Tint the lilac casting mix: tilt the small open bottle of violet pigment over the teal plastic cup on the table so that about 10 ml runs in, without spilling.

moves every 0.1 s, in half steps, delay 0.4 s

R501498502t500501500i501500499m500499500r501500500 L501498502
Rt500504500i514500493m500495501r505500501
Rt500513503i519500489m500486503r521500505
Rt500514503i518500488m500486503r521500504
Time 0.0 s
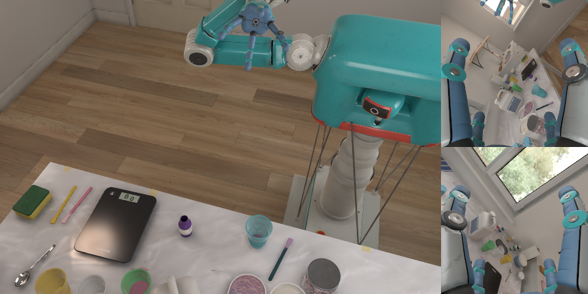C548 R521617433489508401402486510126t500427623i572500623m500572623r428500623e485668505 L631640397403508524525517595126t500573623i573500623m500427623r427500623e724695386

Rt500513502i514500489m500487502r521500503
Rt500510501i510500492m500489501r521500501
Rt500508500i506500495m500491500r521500499
Rt500508499m500493499r520500498
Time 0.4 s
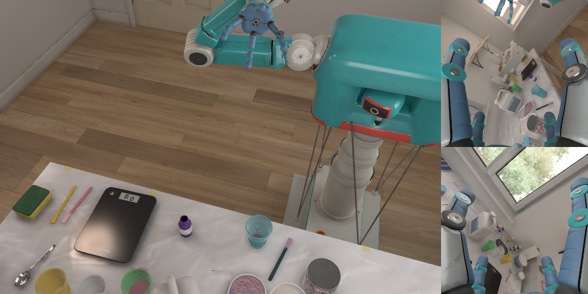C548 R521617433489508401401486510121t500433624i583500618m500567625r435500625e485668505 L631640397403508524525517595126t500573623i573500623m500427623r427500623e724695386

Rt500507498m500494498r520500496
Rt500507498m500494498r519500494
Rt500507498m500494498r519500493
Rm500494499r518500492
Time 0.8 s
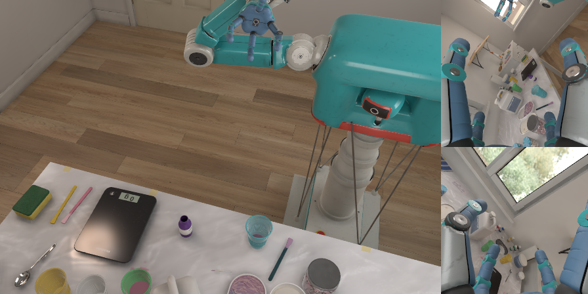C548 R521617433489508401401486510088t500449626i598500607m500550626r465500628e485668505 L631640397403508524525517595126t500573623i573500623m500427623r427500623e724695386

Rm500496499r517500490
Rr516500489
Rr515500488
Rr513500487
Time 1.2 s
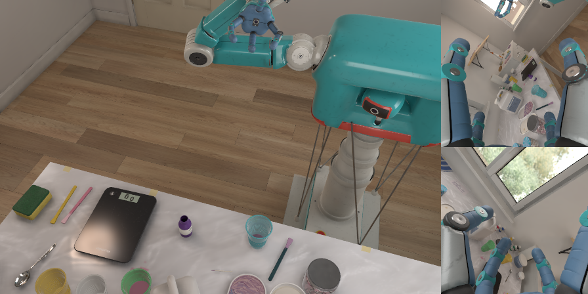C548 R521617433489508401402486510073t500458624i598500606m500544624r485500622e485668505 L631640397403508524525517595126t500573623i573500623m500427623r427500623e724695386

R500494503r512500486
Rr509500487
Rr506500489
R501498502r503500491
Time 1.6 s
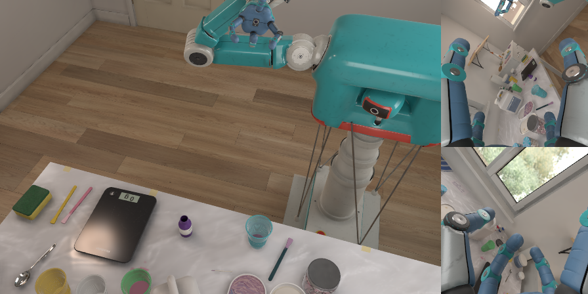C548 R521617433489508401401486510067t500460623i598500606m500540623r507500608e485668505 L631640397403508524525517595126t500573623i573500623m500427623r427500623e724695386

Rr501500493
R500500500r501500493
R489504493502502499500r500500493
R477514485506504498500r500500494
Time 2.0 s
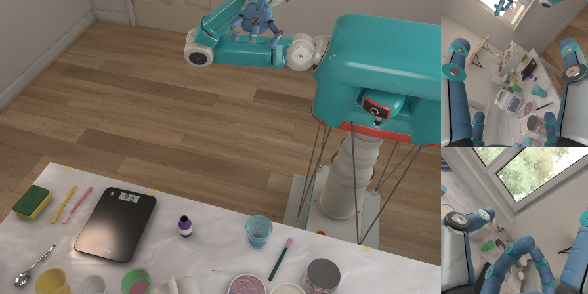C548 R521617433489508401401486510067t500460623i598500606m500540623r517500593e485667506 L631640397403508524525517595126t500573623i573500623m500427623r427500623e724695386

R460526474510506494500r499500494
R446540464515506493500
R442556462516508491500
R445568463516510491500
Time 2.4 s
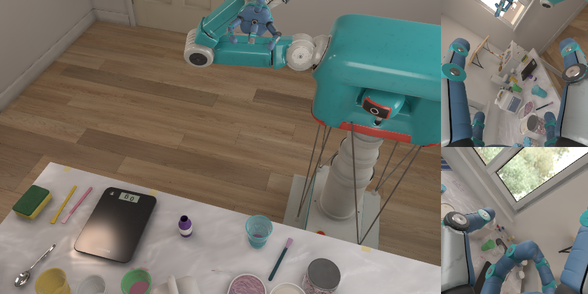C548 R519618432488509401402487511067t500460623i598500606m500540623r518500584e485668505 L631640397403508524525517595126t500573623i573500623m500427623r427500623e724695386

R455578468516510491500
R463584471516510491500
R471590475516508491500
R475592477516508491500
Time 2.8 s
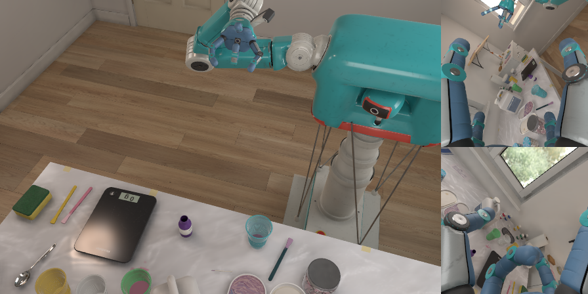C548 R508629424484521404402491515067t500460623i598500606m500540623r517500579e485673506 L631640397403508524525517595126t500573623i573500623m500427623r427500623e724695386

R475592479516510491500
R475590479518510490500
R472590479518510490500
R468588477516508491500
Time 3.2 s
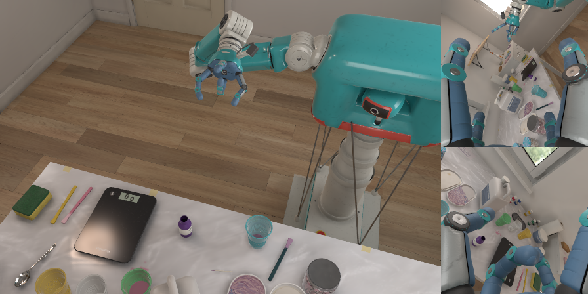C548 R500648418479534408402495520067t500460623i598500606m500540623r517500579e487683508 L631640397403508524525517595126t500573623i573500623m500427623r427500623e724695386

R464588473513506494500
R460586471510506497500
R460584471506504498500
R461582470
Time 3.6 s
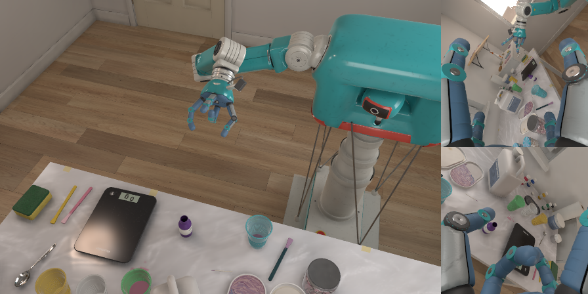C548 R494669413475547415404499527067t500460623i598500606m500540623r517500579e489690510 L631640397403508524525517595126t500573623i573500623m500427623r427500623e724695386

R463584468
R467584470e520544493
R475574477e521540490
R483560480e516530491
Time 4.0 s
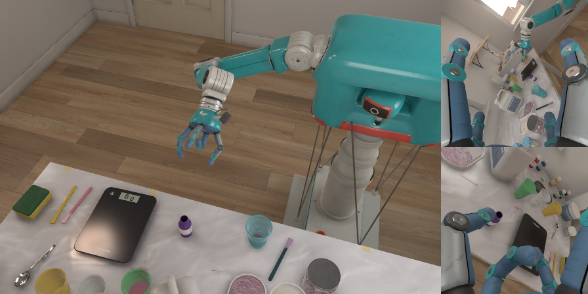C548 R485688406474553419405500530067t500460623i598500606m500540623r517500579e492696511 L631640397403508524525517595126t500573623i573500623m500427623r427500623e724695386

R490542488500500500500e512520495
R495526494
R500510497
hold
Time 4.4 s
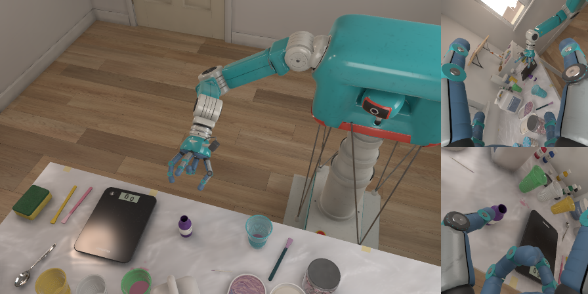C548 R479704401474553419405500530067t500460623i598500606m500540623r517500579e496705510 L631640397403508524525517595126t500573623i573500623m500427623r427500623e724695386

hold
hold
hold
hold
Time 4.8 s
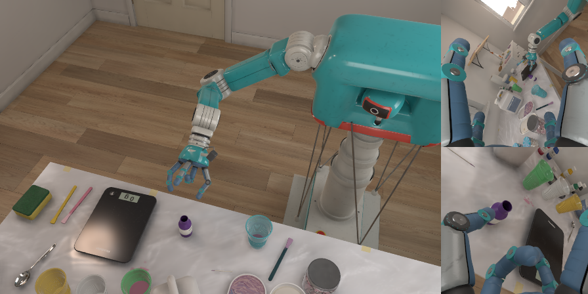C548 R478711398474553419405500530067t500460623i598500606m500540623r517500579e498708509 L631640397403508524525517595126t500573623i573500623m500427623r427500623e724695386

R498494501
hold
hold
R500500500
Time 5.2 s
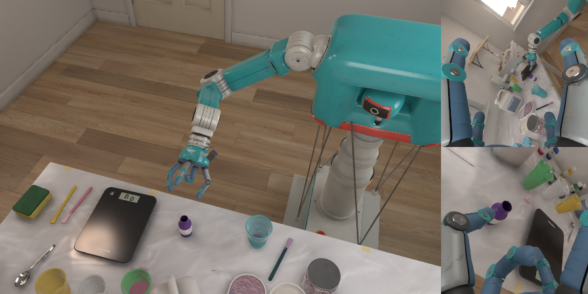C548 R478711398474553419405500530067t500460623i598500606m500540623r517500579e498708509 L631640397403508524525517595126t500573623i573500623m500427623r427500623e724695386

R502506496
R504514492
R503528485
R502540477
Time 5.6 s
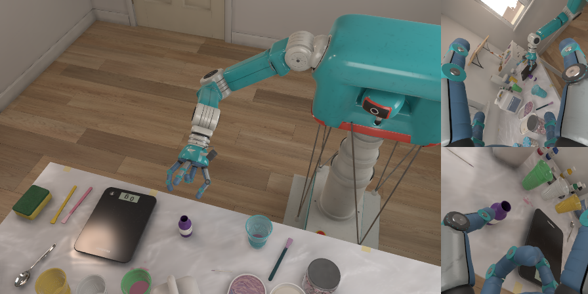C548 R478711398474553419405500530067t500460623i598500606m500540623r517500579e498708509 L631640397403508524525517595126t500573623i573500623m500427623r427500623e724695386

R500546472
R497546469
R494542468501500502500
R492538472
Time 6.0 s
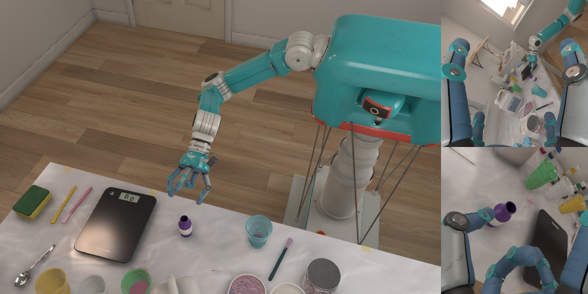C548 R478716395474553419405501530067t500460623i598500606m500540623r517500579e499710507 L631640397403508524525517595126t500573623i573500623m500427623r427500623e724695386

R493528477
R495520481
R495512488
R496506493
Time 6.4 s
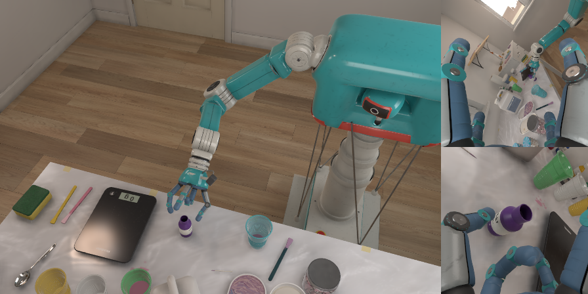C548 R477726388474553419405500530067t500460623i598500606m500540623r517500579e501714502 L631640397403508524525517595126t500573623i573500623m500427623r427500623e724695386

hold
hold
R501498502
hold
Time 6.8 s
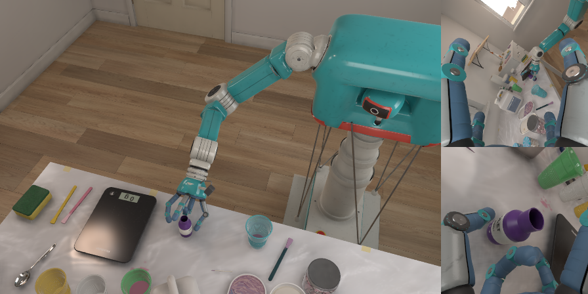C548 R476731385474553419405500530067t500460623i598500606m500540623r517500579e502716498 L631640397403508524525517595126t500573623i573500623m500427623r427500623e724695386

hold
hold
Rt500512500m500488501
Rm500492503
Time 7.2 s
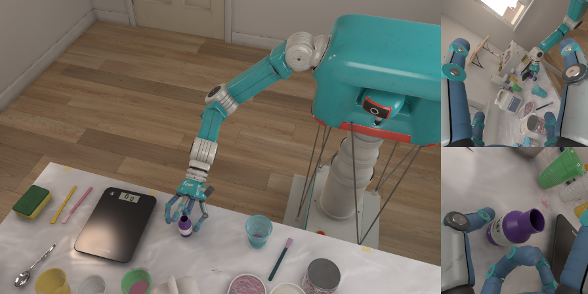C548 R476731384474553419405500531067t500460623i598500606m500540623r517500579e502716497 L631640397403508524525517595126t500573623i573500623m500427623r427500623e724695386

Rm500491502
Rm500489501
Rm500487499
Rm500486498
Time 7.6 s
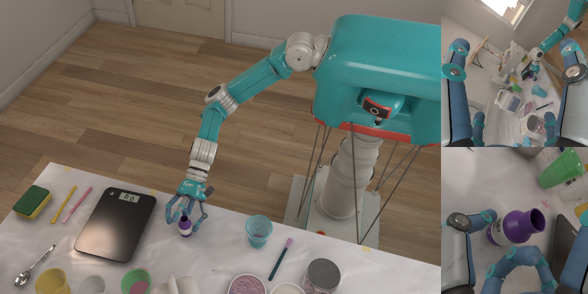C548 R476731384474553419405500531061t500463624i598500606m500538624r517500579e503716497 L631640397403508524525517595126t500573623i573500623m500427623r427500623e724695386

Rm500489498
Rm500493498
Rm500492497
Rt500501499m500489495
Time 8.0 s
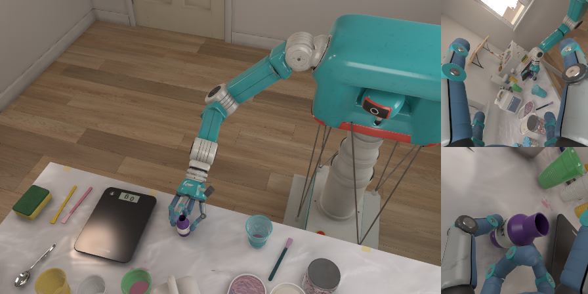C548 R476731384474553419405500531040t500472623i598500606m500525626r517500579e503716497 L631640397403508524525517595126t500573623i573500623m500427623r427500623e724695386

Rt500502498m500487494
Rt500505498m500486494
R501496502t500508497
R501488502t500512497m500489495
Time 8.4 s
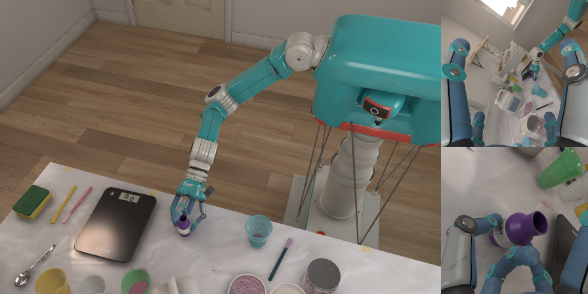C548 R476731384474553419405500531033t500471624i598500606m500516624r517500579e503716497 L631640397403508524525517595126t500573623i573500623m500427623r427500623e724695386

R501480502498498501500
R503470500498496504500
R504464499501492507500
R509462498503488513500e487482497
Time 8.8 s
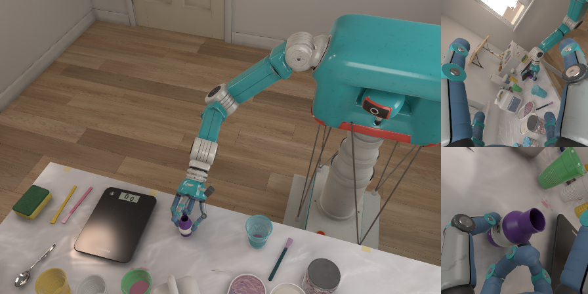C548 R476731384474553419405500530031t500468623i598500606m500512623r517500579e503716497 L631640397403508524525517595126t500573623i573500623m500427623r427500623e724695386

R513464497501484517500
R515468496502480521500
R516470494504478523500
R518470493502476524500
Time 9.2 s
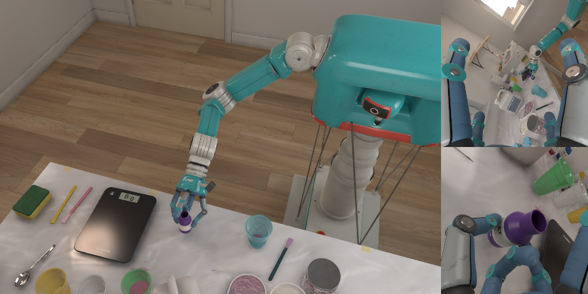C548 R476726384475552418404497527030t500470623i598500606m500514624r517500579e500713497 L631640397403508524525517595126t500573623i573500623m500427623r427500623e724695386

R520472493502476524500
R523476493503476526500
R525476492503474526500
R526478491502474524500
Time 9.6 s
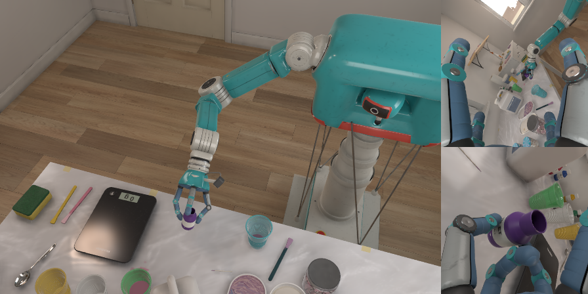C548 R480719383479551416403482513030t500470623i598500606m500514624r517500579e497708498 L631640397403508524525517595126t500573623i573500623m500427623r427500623e724695386

R526478491502476524500
R526480491503476526500
R528484490503476526500
R528484490502476524500
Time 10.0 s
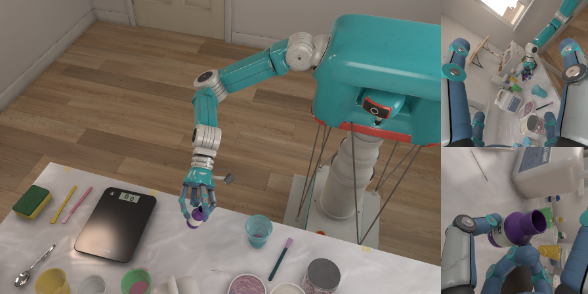C548 R485714380487549414408461492030t500470623i598500606m500514624r517500579e493701498 L631640397403508524525517595126t500573623i573500623m500427623r427500623e724695386

R528484490502476524500
R529486488503476526500
R531488490503476526500
R531488490503476526500
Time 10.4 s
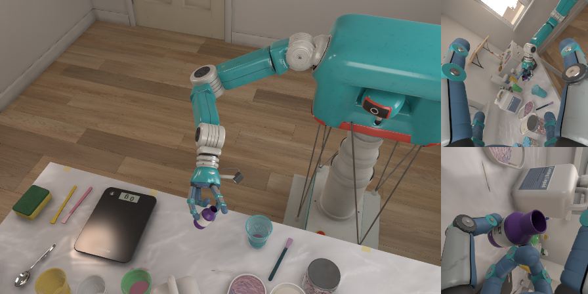C548 R492710378493548413421444476030t500470623i598500606m500514624r517500579e490695496 L631640397403508524525517595126t500573623i573500623m500427623r427500623e724695386

R528488490502476524500
R529490488502476524500
R531492490503476526500
R531490490503476526500
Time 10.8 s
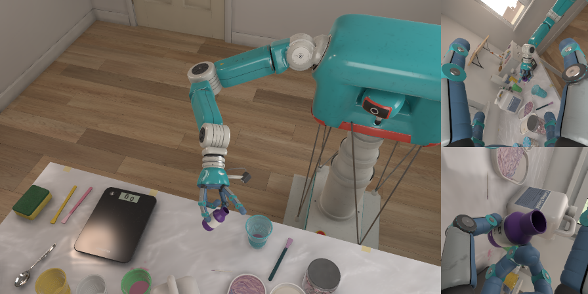C548 R498708375500549413439431461030t500470623i598500606m500514624r517500579e489690494 L631640397403508524525517595126t500573623i573500623m500427623r427500623e724695386

R532490489503476526500
R531492487503476526500e501494476
R529494488502476524500
R531496490504476523500
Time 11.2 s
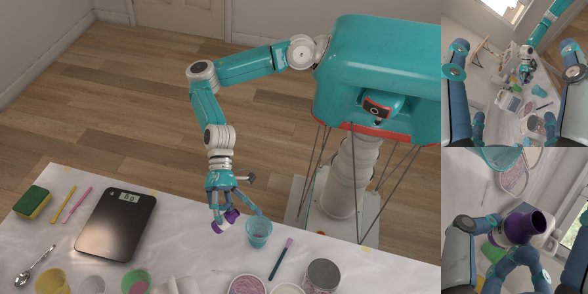C548 R504707373505551414458423452030t500470623i598500606m500514624r517500579e487686490 L631640397403508524525517595126t500573623i573500623m500427623r427500623e724695386

R531494490504476523500
R528494490502480521500
R522496492503484519500
R515496496502488514500
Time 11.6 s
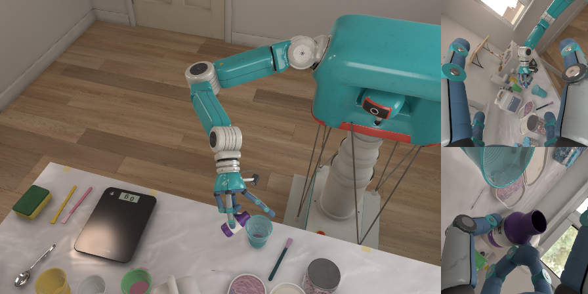C548 R512706370511555417487418444030t500470623i598500606m500514624r517500579e487684485 L631640397403508524525517595126t500573623i573500623m500427623r427500623e724695386

R509496498501492507500
R506498500500496503500
hold
hold
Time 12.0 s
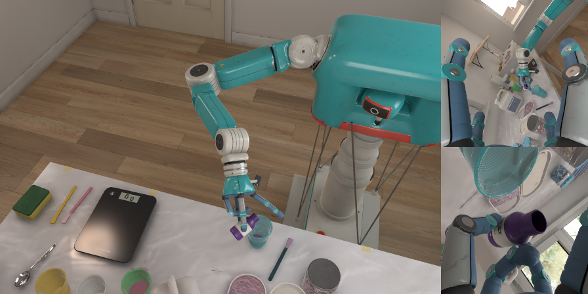C548 R518705368514559420508419442030t500470623i598500606m500514624r517500579e488681480 L631640397403508524525517595126t500573623i573500623m500427623r427500623e724695386

hold
hold
hold
hold
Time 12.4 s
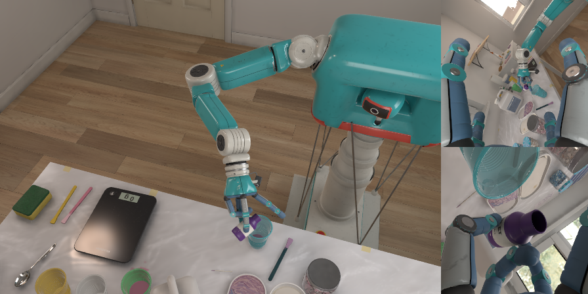C548 R518706368515559420511419442030t500470623i598500606m500514624r517500579e488681479 L631640397403508524525517595126t500573623i573500623m500427623r427500623e724695386

hold
R500496500500500503500
R501498502497500505500
R501502502492498509500
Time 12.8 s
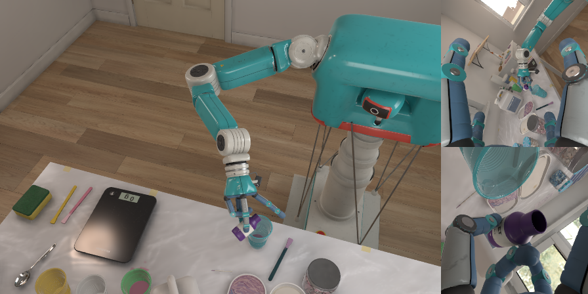C548 R518706368515559420511419442030t500470623i598500606m500514624r517500579e488681479 L631640397403508524525517595126t500573623i573500623m500427623r427500623e724695386

R500502503490498513500
R501502504490500513500
R503500503491500511500
R503498503492500509500
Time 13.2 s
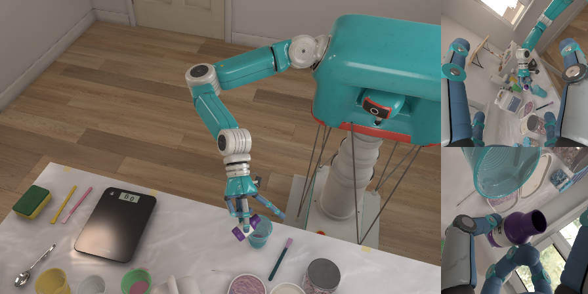C548 R518706367513558419514418444030t500470623i598500606m500514624r517500579e488681479 L631640397403508524525517595126t500573623i573500623m500427623r427500623e724695386

R503498503494500508500
R501498502497500505500
R501496502498500504500
hold
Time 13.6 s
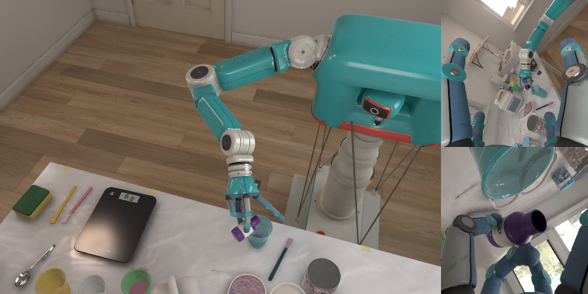C548 R518706368509553416521416450030t500470623i598500606m500514624r517500579e488683481 L631640397403508524525517595126t500573623i573500623m500427623r427500623e724695386

hold
R498498501
hold
hold
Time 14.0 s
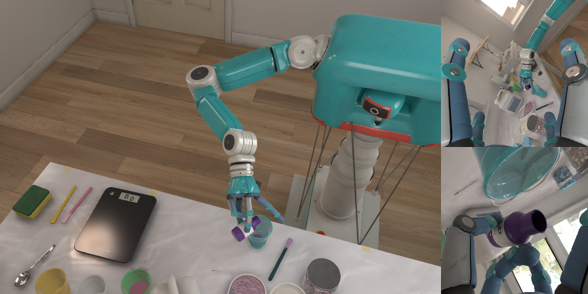C548 R518707368507551414524416452030t500470623i598500606m500514624r517500579e488685481 L631640397403508524525517595126t500573623i573500623m500427623r427500623e724695386

hold
hold
R501496502497500503500
R503496503495500504500
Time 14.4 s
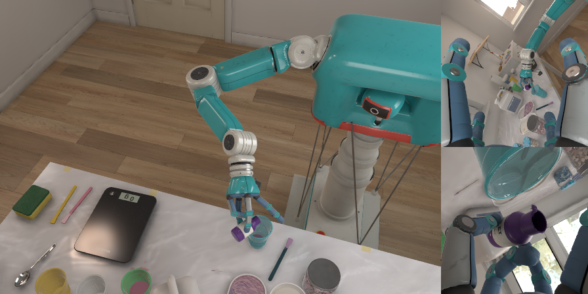C548 R518707368506551414525416452030t500470623i598500606m500514624r517500579e488685481 L631640397403508524525517595126t500573623i573500623m500427623r427500623e724695386

R503498503495500507500
R501498502495500507500
R501498502495500504500
R501498502495500504500
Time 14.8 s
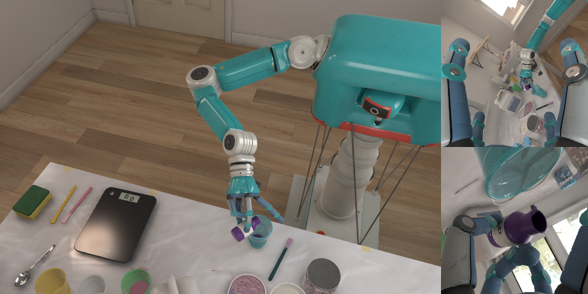C548 R518707368506550414526416453030t500470623i598500606m500514624r517500579e488685481 L631640397403508524525517595126t500573623i573500623m500427623r427500623e724695386

R503496503497500505500
R503496503498500504500
R501498502497500503500
R501498502497500503500
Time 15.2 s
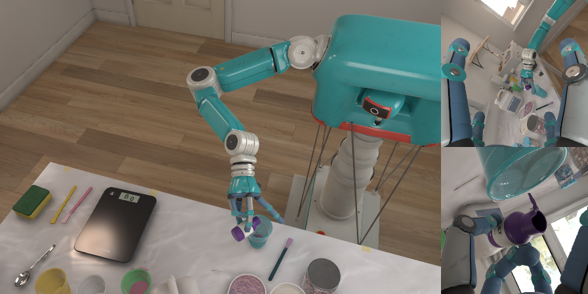C548 R518707368504547412529415456030t500470623i598500606m500514624r517500579e489686482 L631640397403508524525517595126t500573623i573500623m500427623r427500623e724695386

R501498502498500504500
R501496502
R501496502498500501500
hold
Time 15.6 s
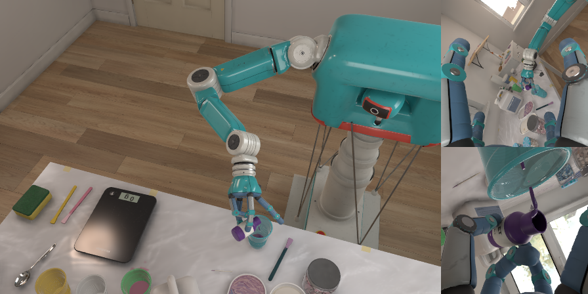C548 R519707368502546411531415457030t500470623i598500606m500514624r517500579e489688482 L631640397403508524525517595126t500573623i573500623m500427623r427500623e724695386

hold
hold
hold
hold
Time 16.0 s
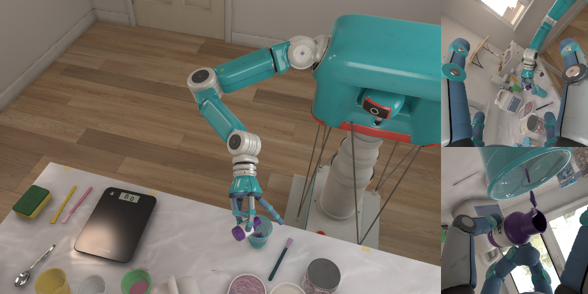C548 R519707368502545411533415458030t500470623i598500606m500514624r517500579e489688482 L631640397403508524525517595126t500573623i573500623m500427623r427500623e724695386

hold
hold
hold
hold
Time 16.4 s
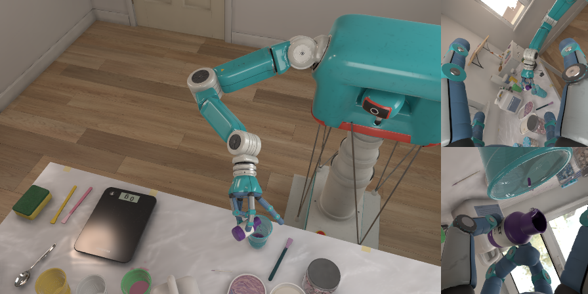C548 R519707368502545411533415458030t500470623i598500606m500514624r517500579e489688482 L631640397403508524525517595126t500573623i573500623m500427623r427500623e724695386

hold
hold
R498498501503500495500
R497498500508500488500
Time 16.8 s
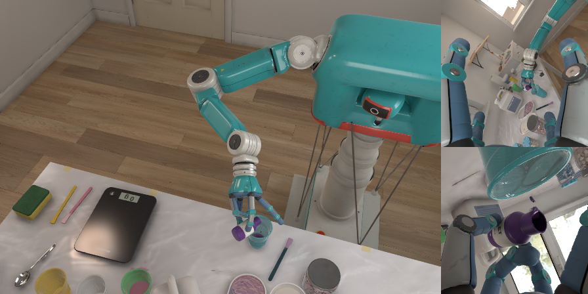C548 R519707368502545411533415458030t500470623i598500606m500514624r517500579e489688482 L631640397403508524525517595126t500573623i573500623m500427623r427500623e724695386

R496494498515500480500
R496494498519500476500
R496492498521500475500
R497492500519500473500
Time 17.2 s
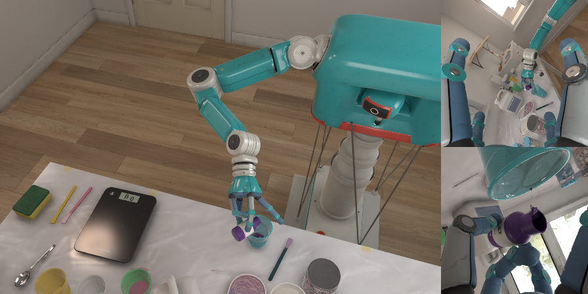C548 R518707368503546411530415457030t500470623i598500606m500514624r517500579e489688482 L631640397403508524525517595126t500573623i573500623m500427623r427500623e724695386

R498492501513500481500
hold
hold
hold
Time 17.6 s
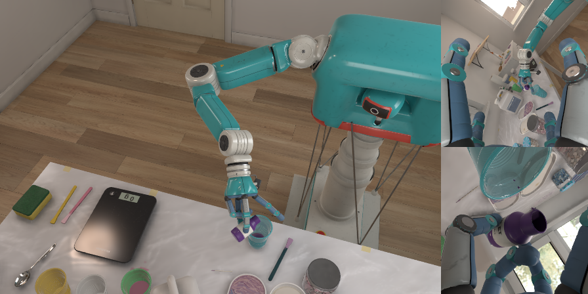C548 R518706367513557419515418445030t500470623i598500606m500514624r517500579e488682480 L631640397403508524525517595126t500573623i573500623m500427623r427500623e724695386

hold
hold
R501498502
hold
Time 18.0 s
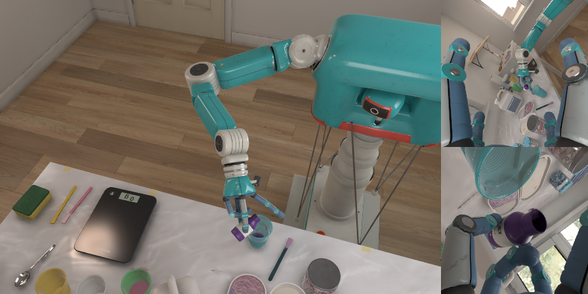C548 R518706368516560421511420441030t500470623i598500606m500514624r517500579e488680479 L631640397403508524525517595126t500573623i573500623m500427623r427500623e724695386

hold
hold
hold
hold
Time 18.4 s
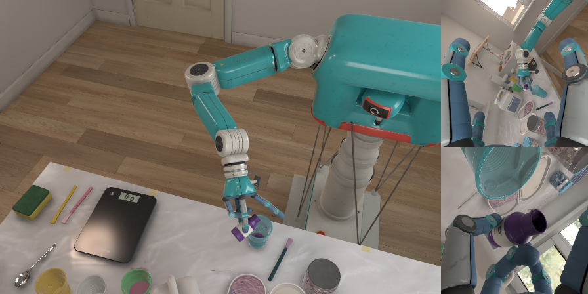C548 R518706368516559421511420442030t500470623i598500606m500514624r517500579e488680479 L631640397403508524525517595126t500573623i573500623m500427623r427500623e724695386

R495498504499504496500
R490498506498510491500
R482496510497516484500
R475496513498520479500
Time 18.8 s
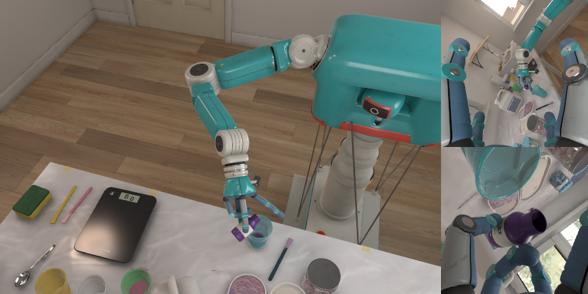C548 R518706368516559421511420442030t500470623i598500606m500514624r517500579e488680479 L631640397403508524525517595126t500573623i573500623m500427623r427500623e724695386

R469500516497524474500
R468500514497524474500
R469500513497524474500
R469500513497526474500
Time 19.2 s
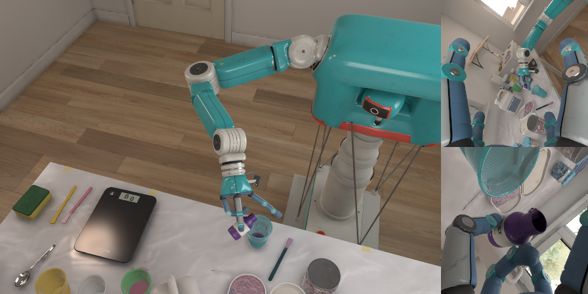C548 R515706369514557419498419442030t500470623i598500606m500514624r517500579e487681481 L631640397403508524525517595126t500573623i573500623m500427623r427500623e724695386

R470502514497526474500
R470502514497526474500
R470504514497526474500
R470504514497524474500
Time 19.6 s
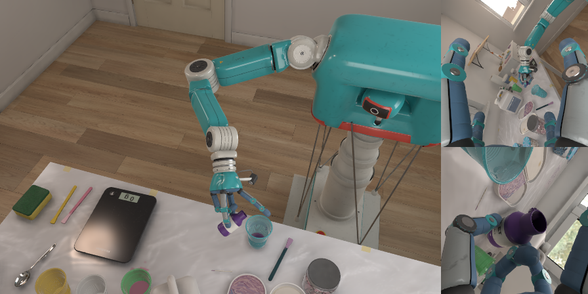C548 R508707371510553416471420447030t500470623i598500606m500514624r517500579e487683487 L631640397403508524525517595126t500573623i573500623m500427623r427500623e724695386

R470504514495524473500
R470506514497526474500
R472508513497526474500
R472508513497524474500
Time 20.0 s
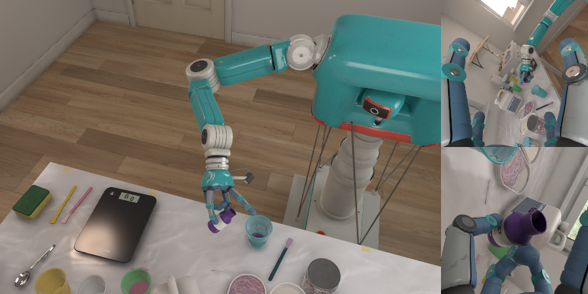C548 R501708374503550414446428456030t500470623i598500606m500514624r517500579e487686491 L631640397403508524525517595126t500573623i573500623m500427623r427500623e724695386

R472510513497524474500
R472510513497526474500e513536510
R472512513497526474500
R473514512497526474500
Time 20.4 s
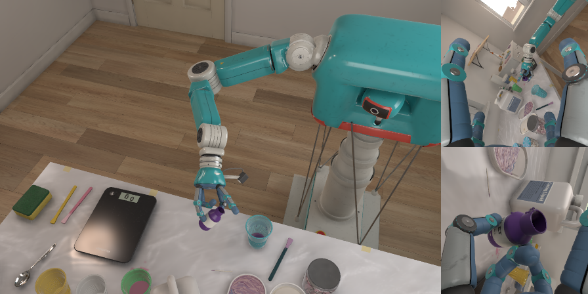C548 R494710377496548412426440470030t500470623i598500606m500514624r517500579e489690495 L631640397403508524525517595126t500573623i573500623m500427623r427500623e724695386

R475514511497526474500
R475518511497524474500
R476520509497524474500
R479520510495526475500
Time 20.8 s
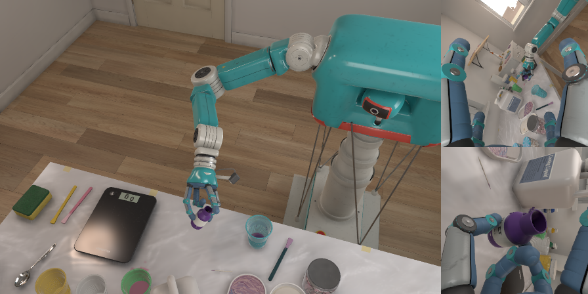C548 R487713380489548413411456487030t500470623i598500606m500514624r517500579e491697498 L631640397403508524525517595126t500573623i573500623m500427623r427500623e724695386

R482520510496524477500
R485520507498522479500
R487520506499518480500
R490520506497516481500
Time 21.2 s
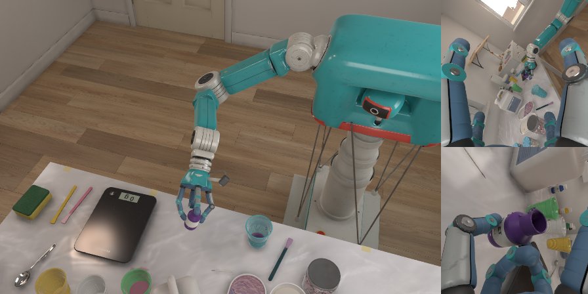C548 R482718382482549415403475506030t500470623i598500606m500514624r517500579e494704498 L631640397403508524525517595126t500573623i573500623m500427623r427500623e724695386

R491522505497514484500
R494526505498512488500
R495526504499510493500
R497524503499506493500
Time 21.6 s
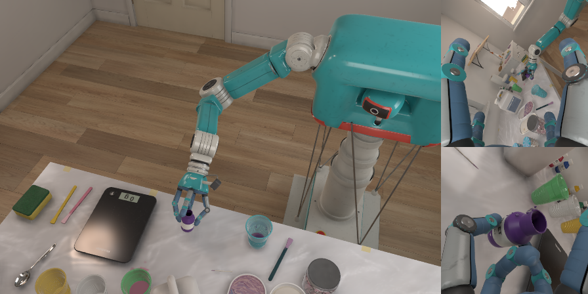C548 R478723383477551417403491521030t500470623i598500606m500514624r517500579e498710498 L631640397403508524525517595126t500573623i573500623m500427623r427500623e724695386

R498518501
R500512500
R501504502
hold
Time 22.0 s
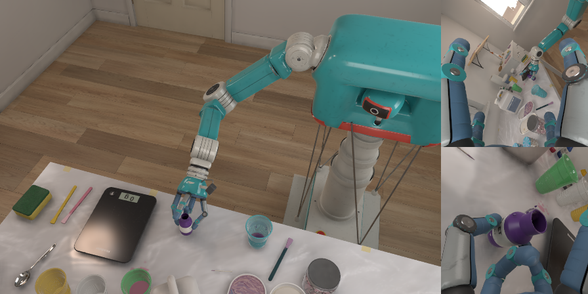C548 R477728384475552418404499529030t500470623i598500606m500514624r517500579e501714497 L631640397403508524525517595126t500573623i573500623m500427623r427500623e724695386

hold
hold
Rt500496500m500504500
Rt500475499m500509500
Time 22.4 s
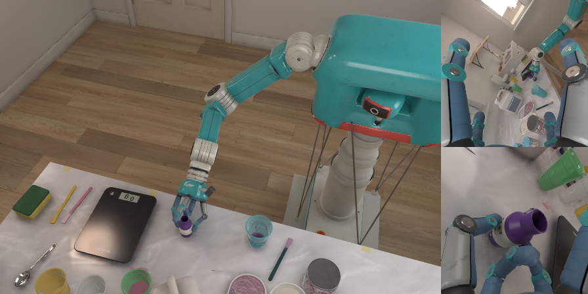C548 R477731384475552418405501530030t500470623i598500606m500514624r517500579e502715498 L631640397403508524525517595126t500573623i573500623m500427623r427500623e724695386

Rt500472499m500511501
Rt500474497m500512501
R500496500t500495499m500513501
Rt500506501m500512500
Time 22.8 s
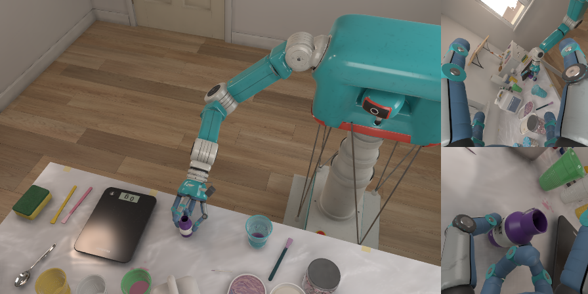C548 R477731384475552418405501530035t500468623i598500606m500515624r517500579e502715498 L631640397403508524525517595126t500573623i573500623m500427623r427500623e724695386

Rm500513500
Rt500506501m500513499
Rm500513499
Rm500511499
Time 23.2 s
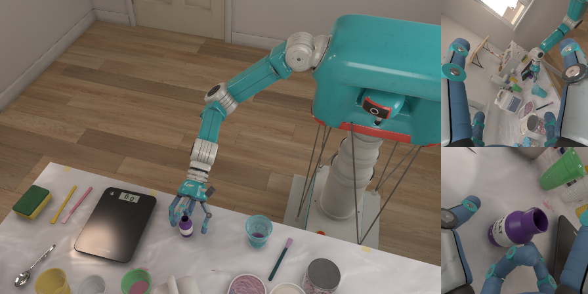C548 R477732384475552419405501530074t500443622i598500606m500530625r517500579e502715498 L631640397403508524525517595126t500573623i573500623m500427623r427500623e724695386

Rm500507499
hold
R500496503
R501492507
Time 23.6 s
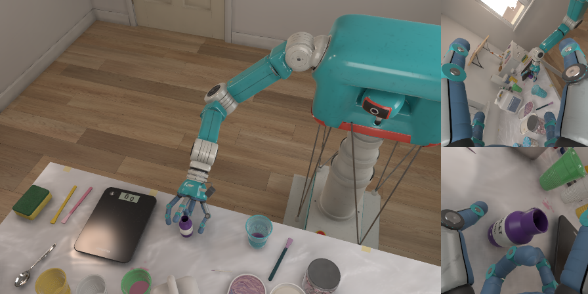C548 R477732384475552419405501530080t500450623i598500606m500543624r517500579e502715498 L631640397403508524525517595126t500573623i573500623m500427623r427500623e724695386

R505486512
R508476522
R509466529
R511450535
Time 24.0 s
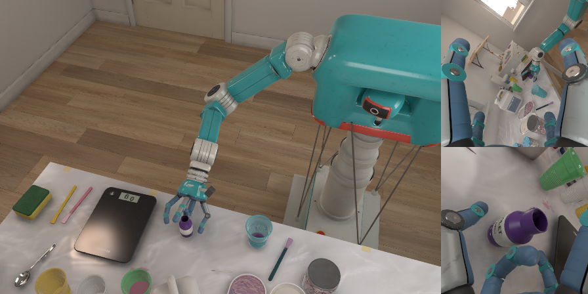C548 R477731384475552418405501530086t500450623i598500606m500549623r517500579e502715498 L631640397403508524525517595126t500573623i573500623m500427623r427500623e724695386

R512438539
R512430537e488478526
R510428534
R510428531
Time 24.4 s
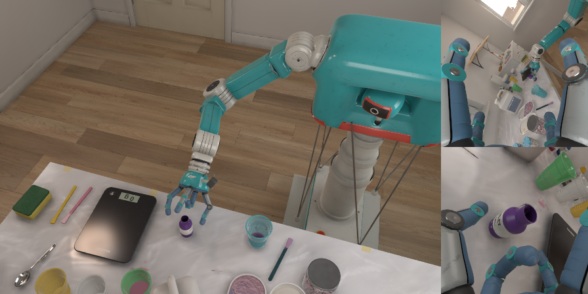C548 R478726389475552419405501530086t500450623i598500606m500550623r517500579e501714502 L631640397403508524525517595126t500573623i573500623m500427623r427500623e724695386

R510430528
R509438524
R505448519
R503464513
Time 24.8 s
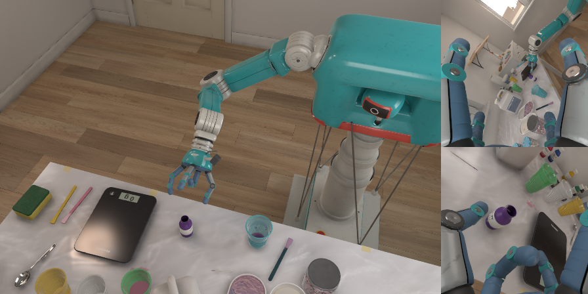C548 R480711397475552419405500530086t500450623i598500606m500550623r517500579e498708508 L631640397403508524525517595126t500573623i573500623m500427623r427500623e724695386

R502478509
R501488504
hold
hold
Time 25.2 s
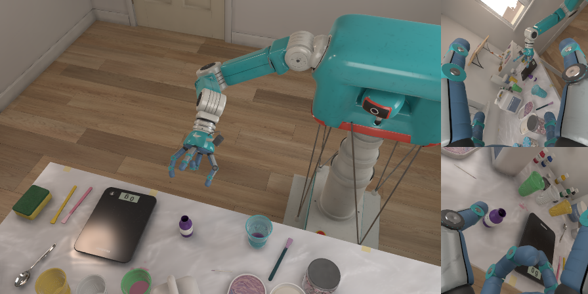C548 R482699402475552419404500530086t500450623i598500606m500550623r517500579e494702510 L631640397403508524525517595126t500573623i573500623m500427623r427500623e724695386

hold
hold
hold
hold
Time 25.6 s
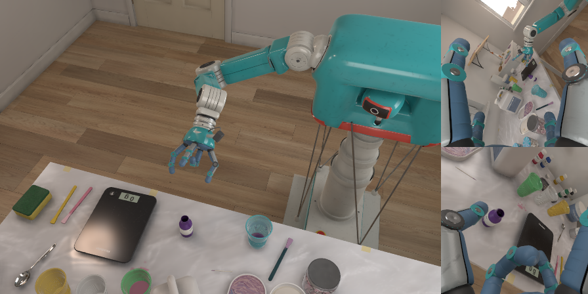C548 R482697402475552419404500530086t500450623i598500606m500550623r517500579e494700511 L631640397403508524525517595126t500573623i573500623m500427623r427500623e724695386

hold
hold
hold
hold
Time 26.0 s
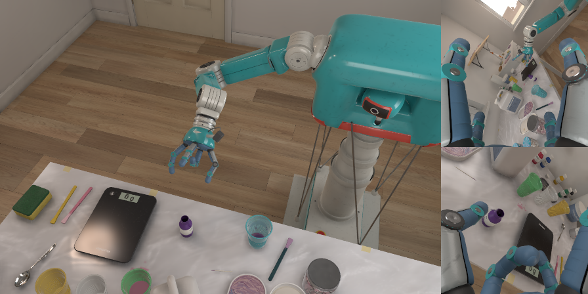C548 R482697402475552419404500530086t500450623i598500606m500550623r517500579e494700511 L631640397403508524525517595126t500573623i573500623m500427623r427500623e724695386

hold
hold
hold
hold
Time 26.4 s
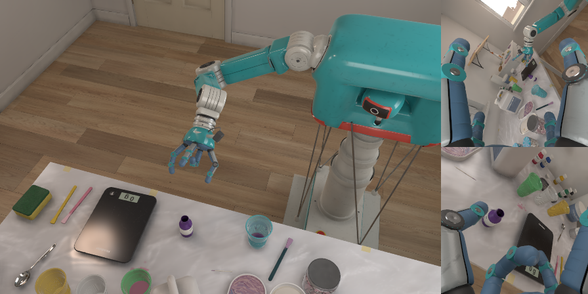C548 R482697402475552419404500530086t500450623i598500606m500550623r517500579e494700511 L631640397403508524525517595126t500573623i573500623m500427623r427500623e724695386

hold
hold
hold
hold
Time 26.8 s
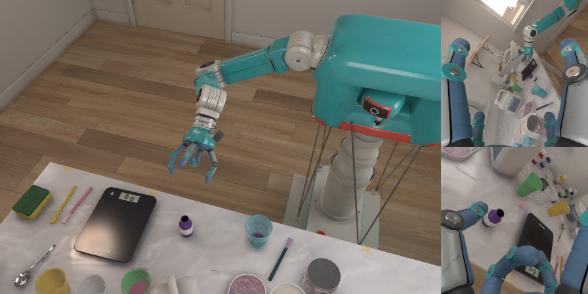C548 R482697402475552419404500530086t500450623i598500606m500550623r517500579e494700511 L631640397403508524525517595126t500573623i573500623m500427623r427500623e724695386

done
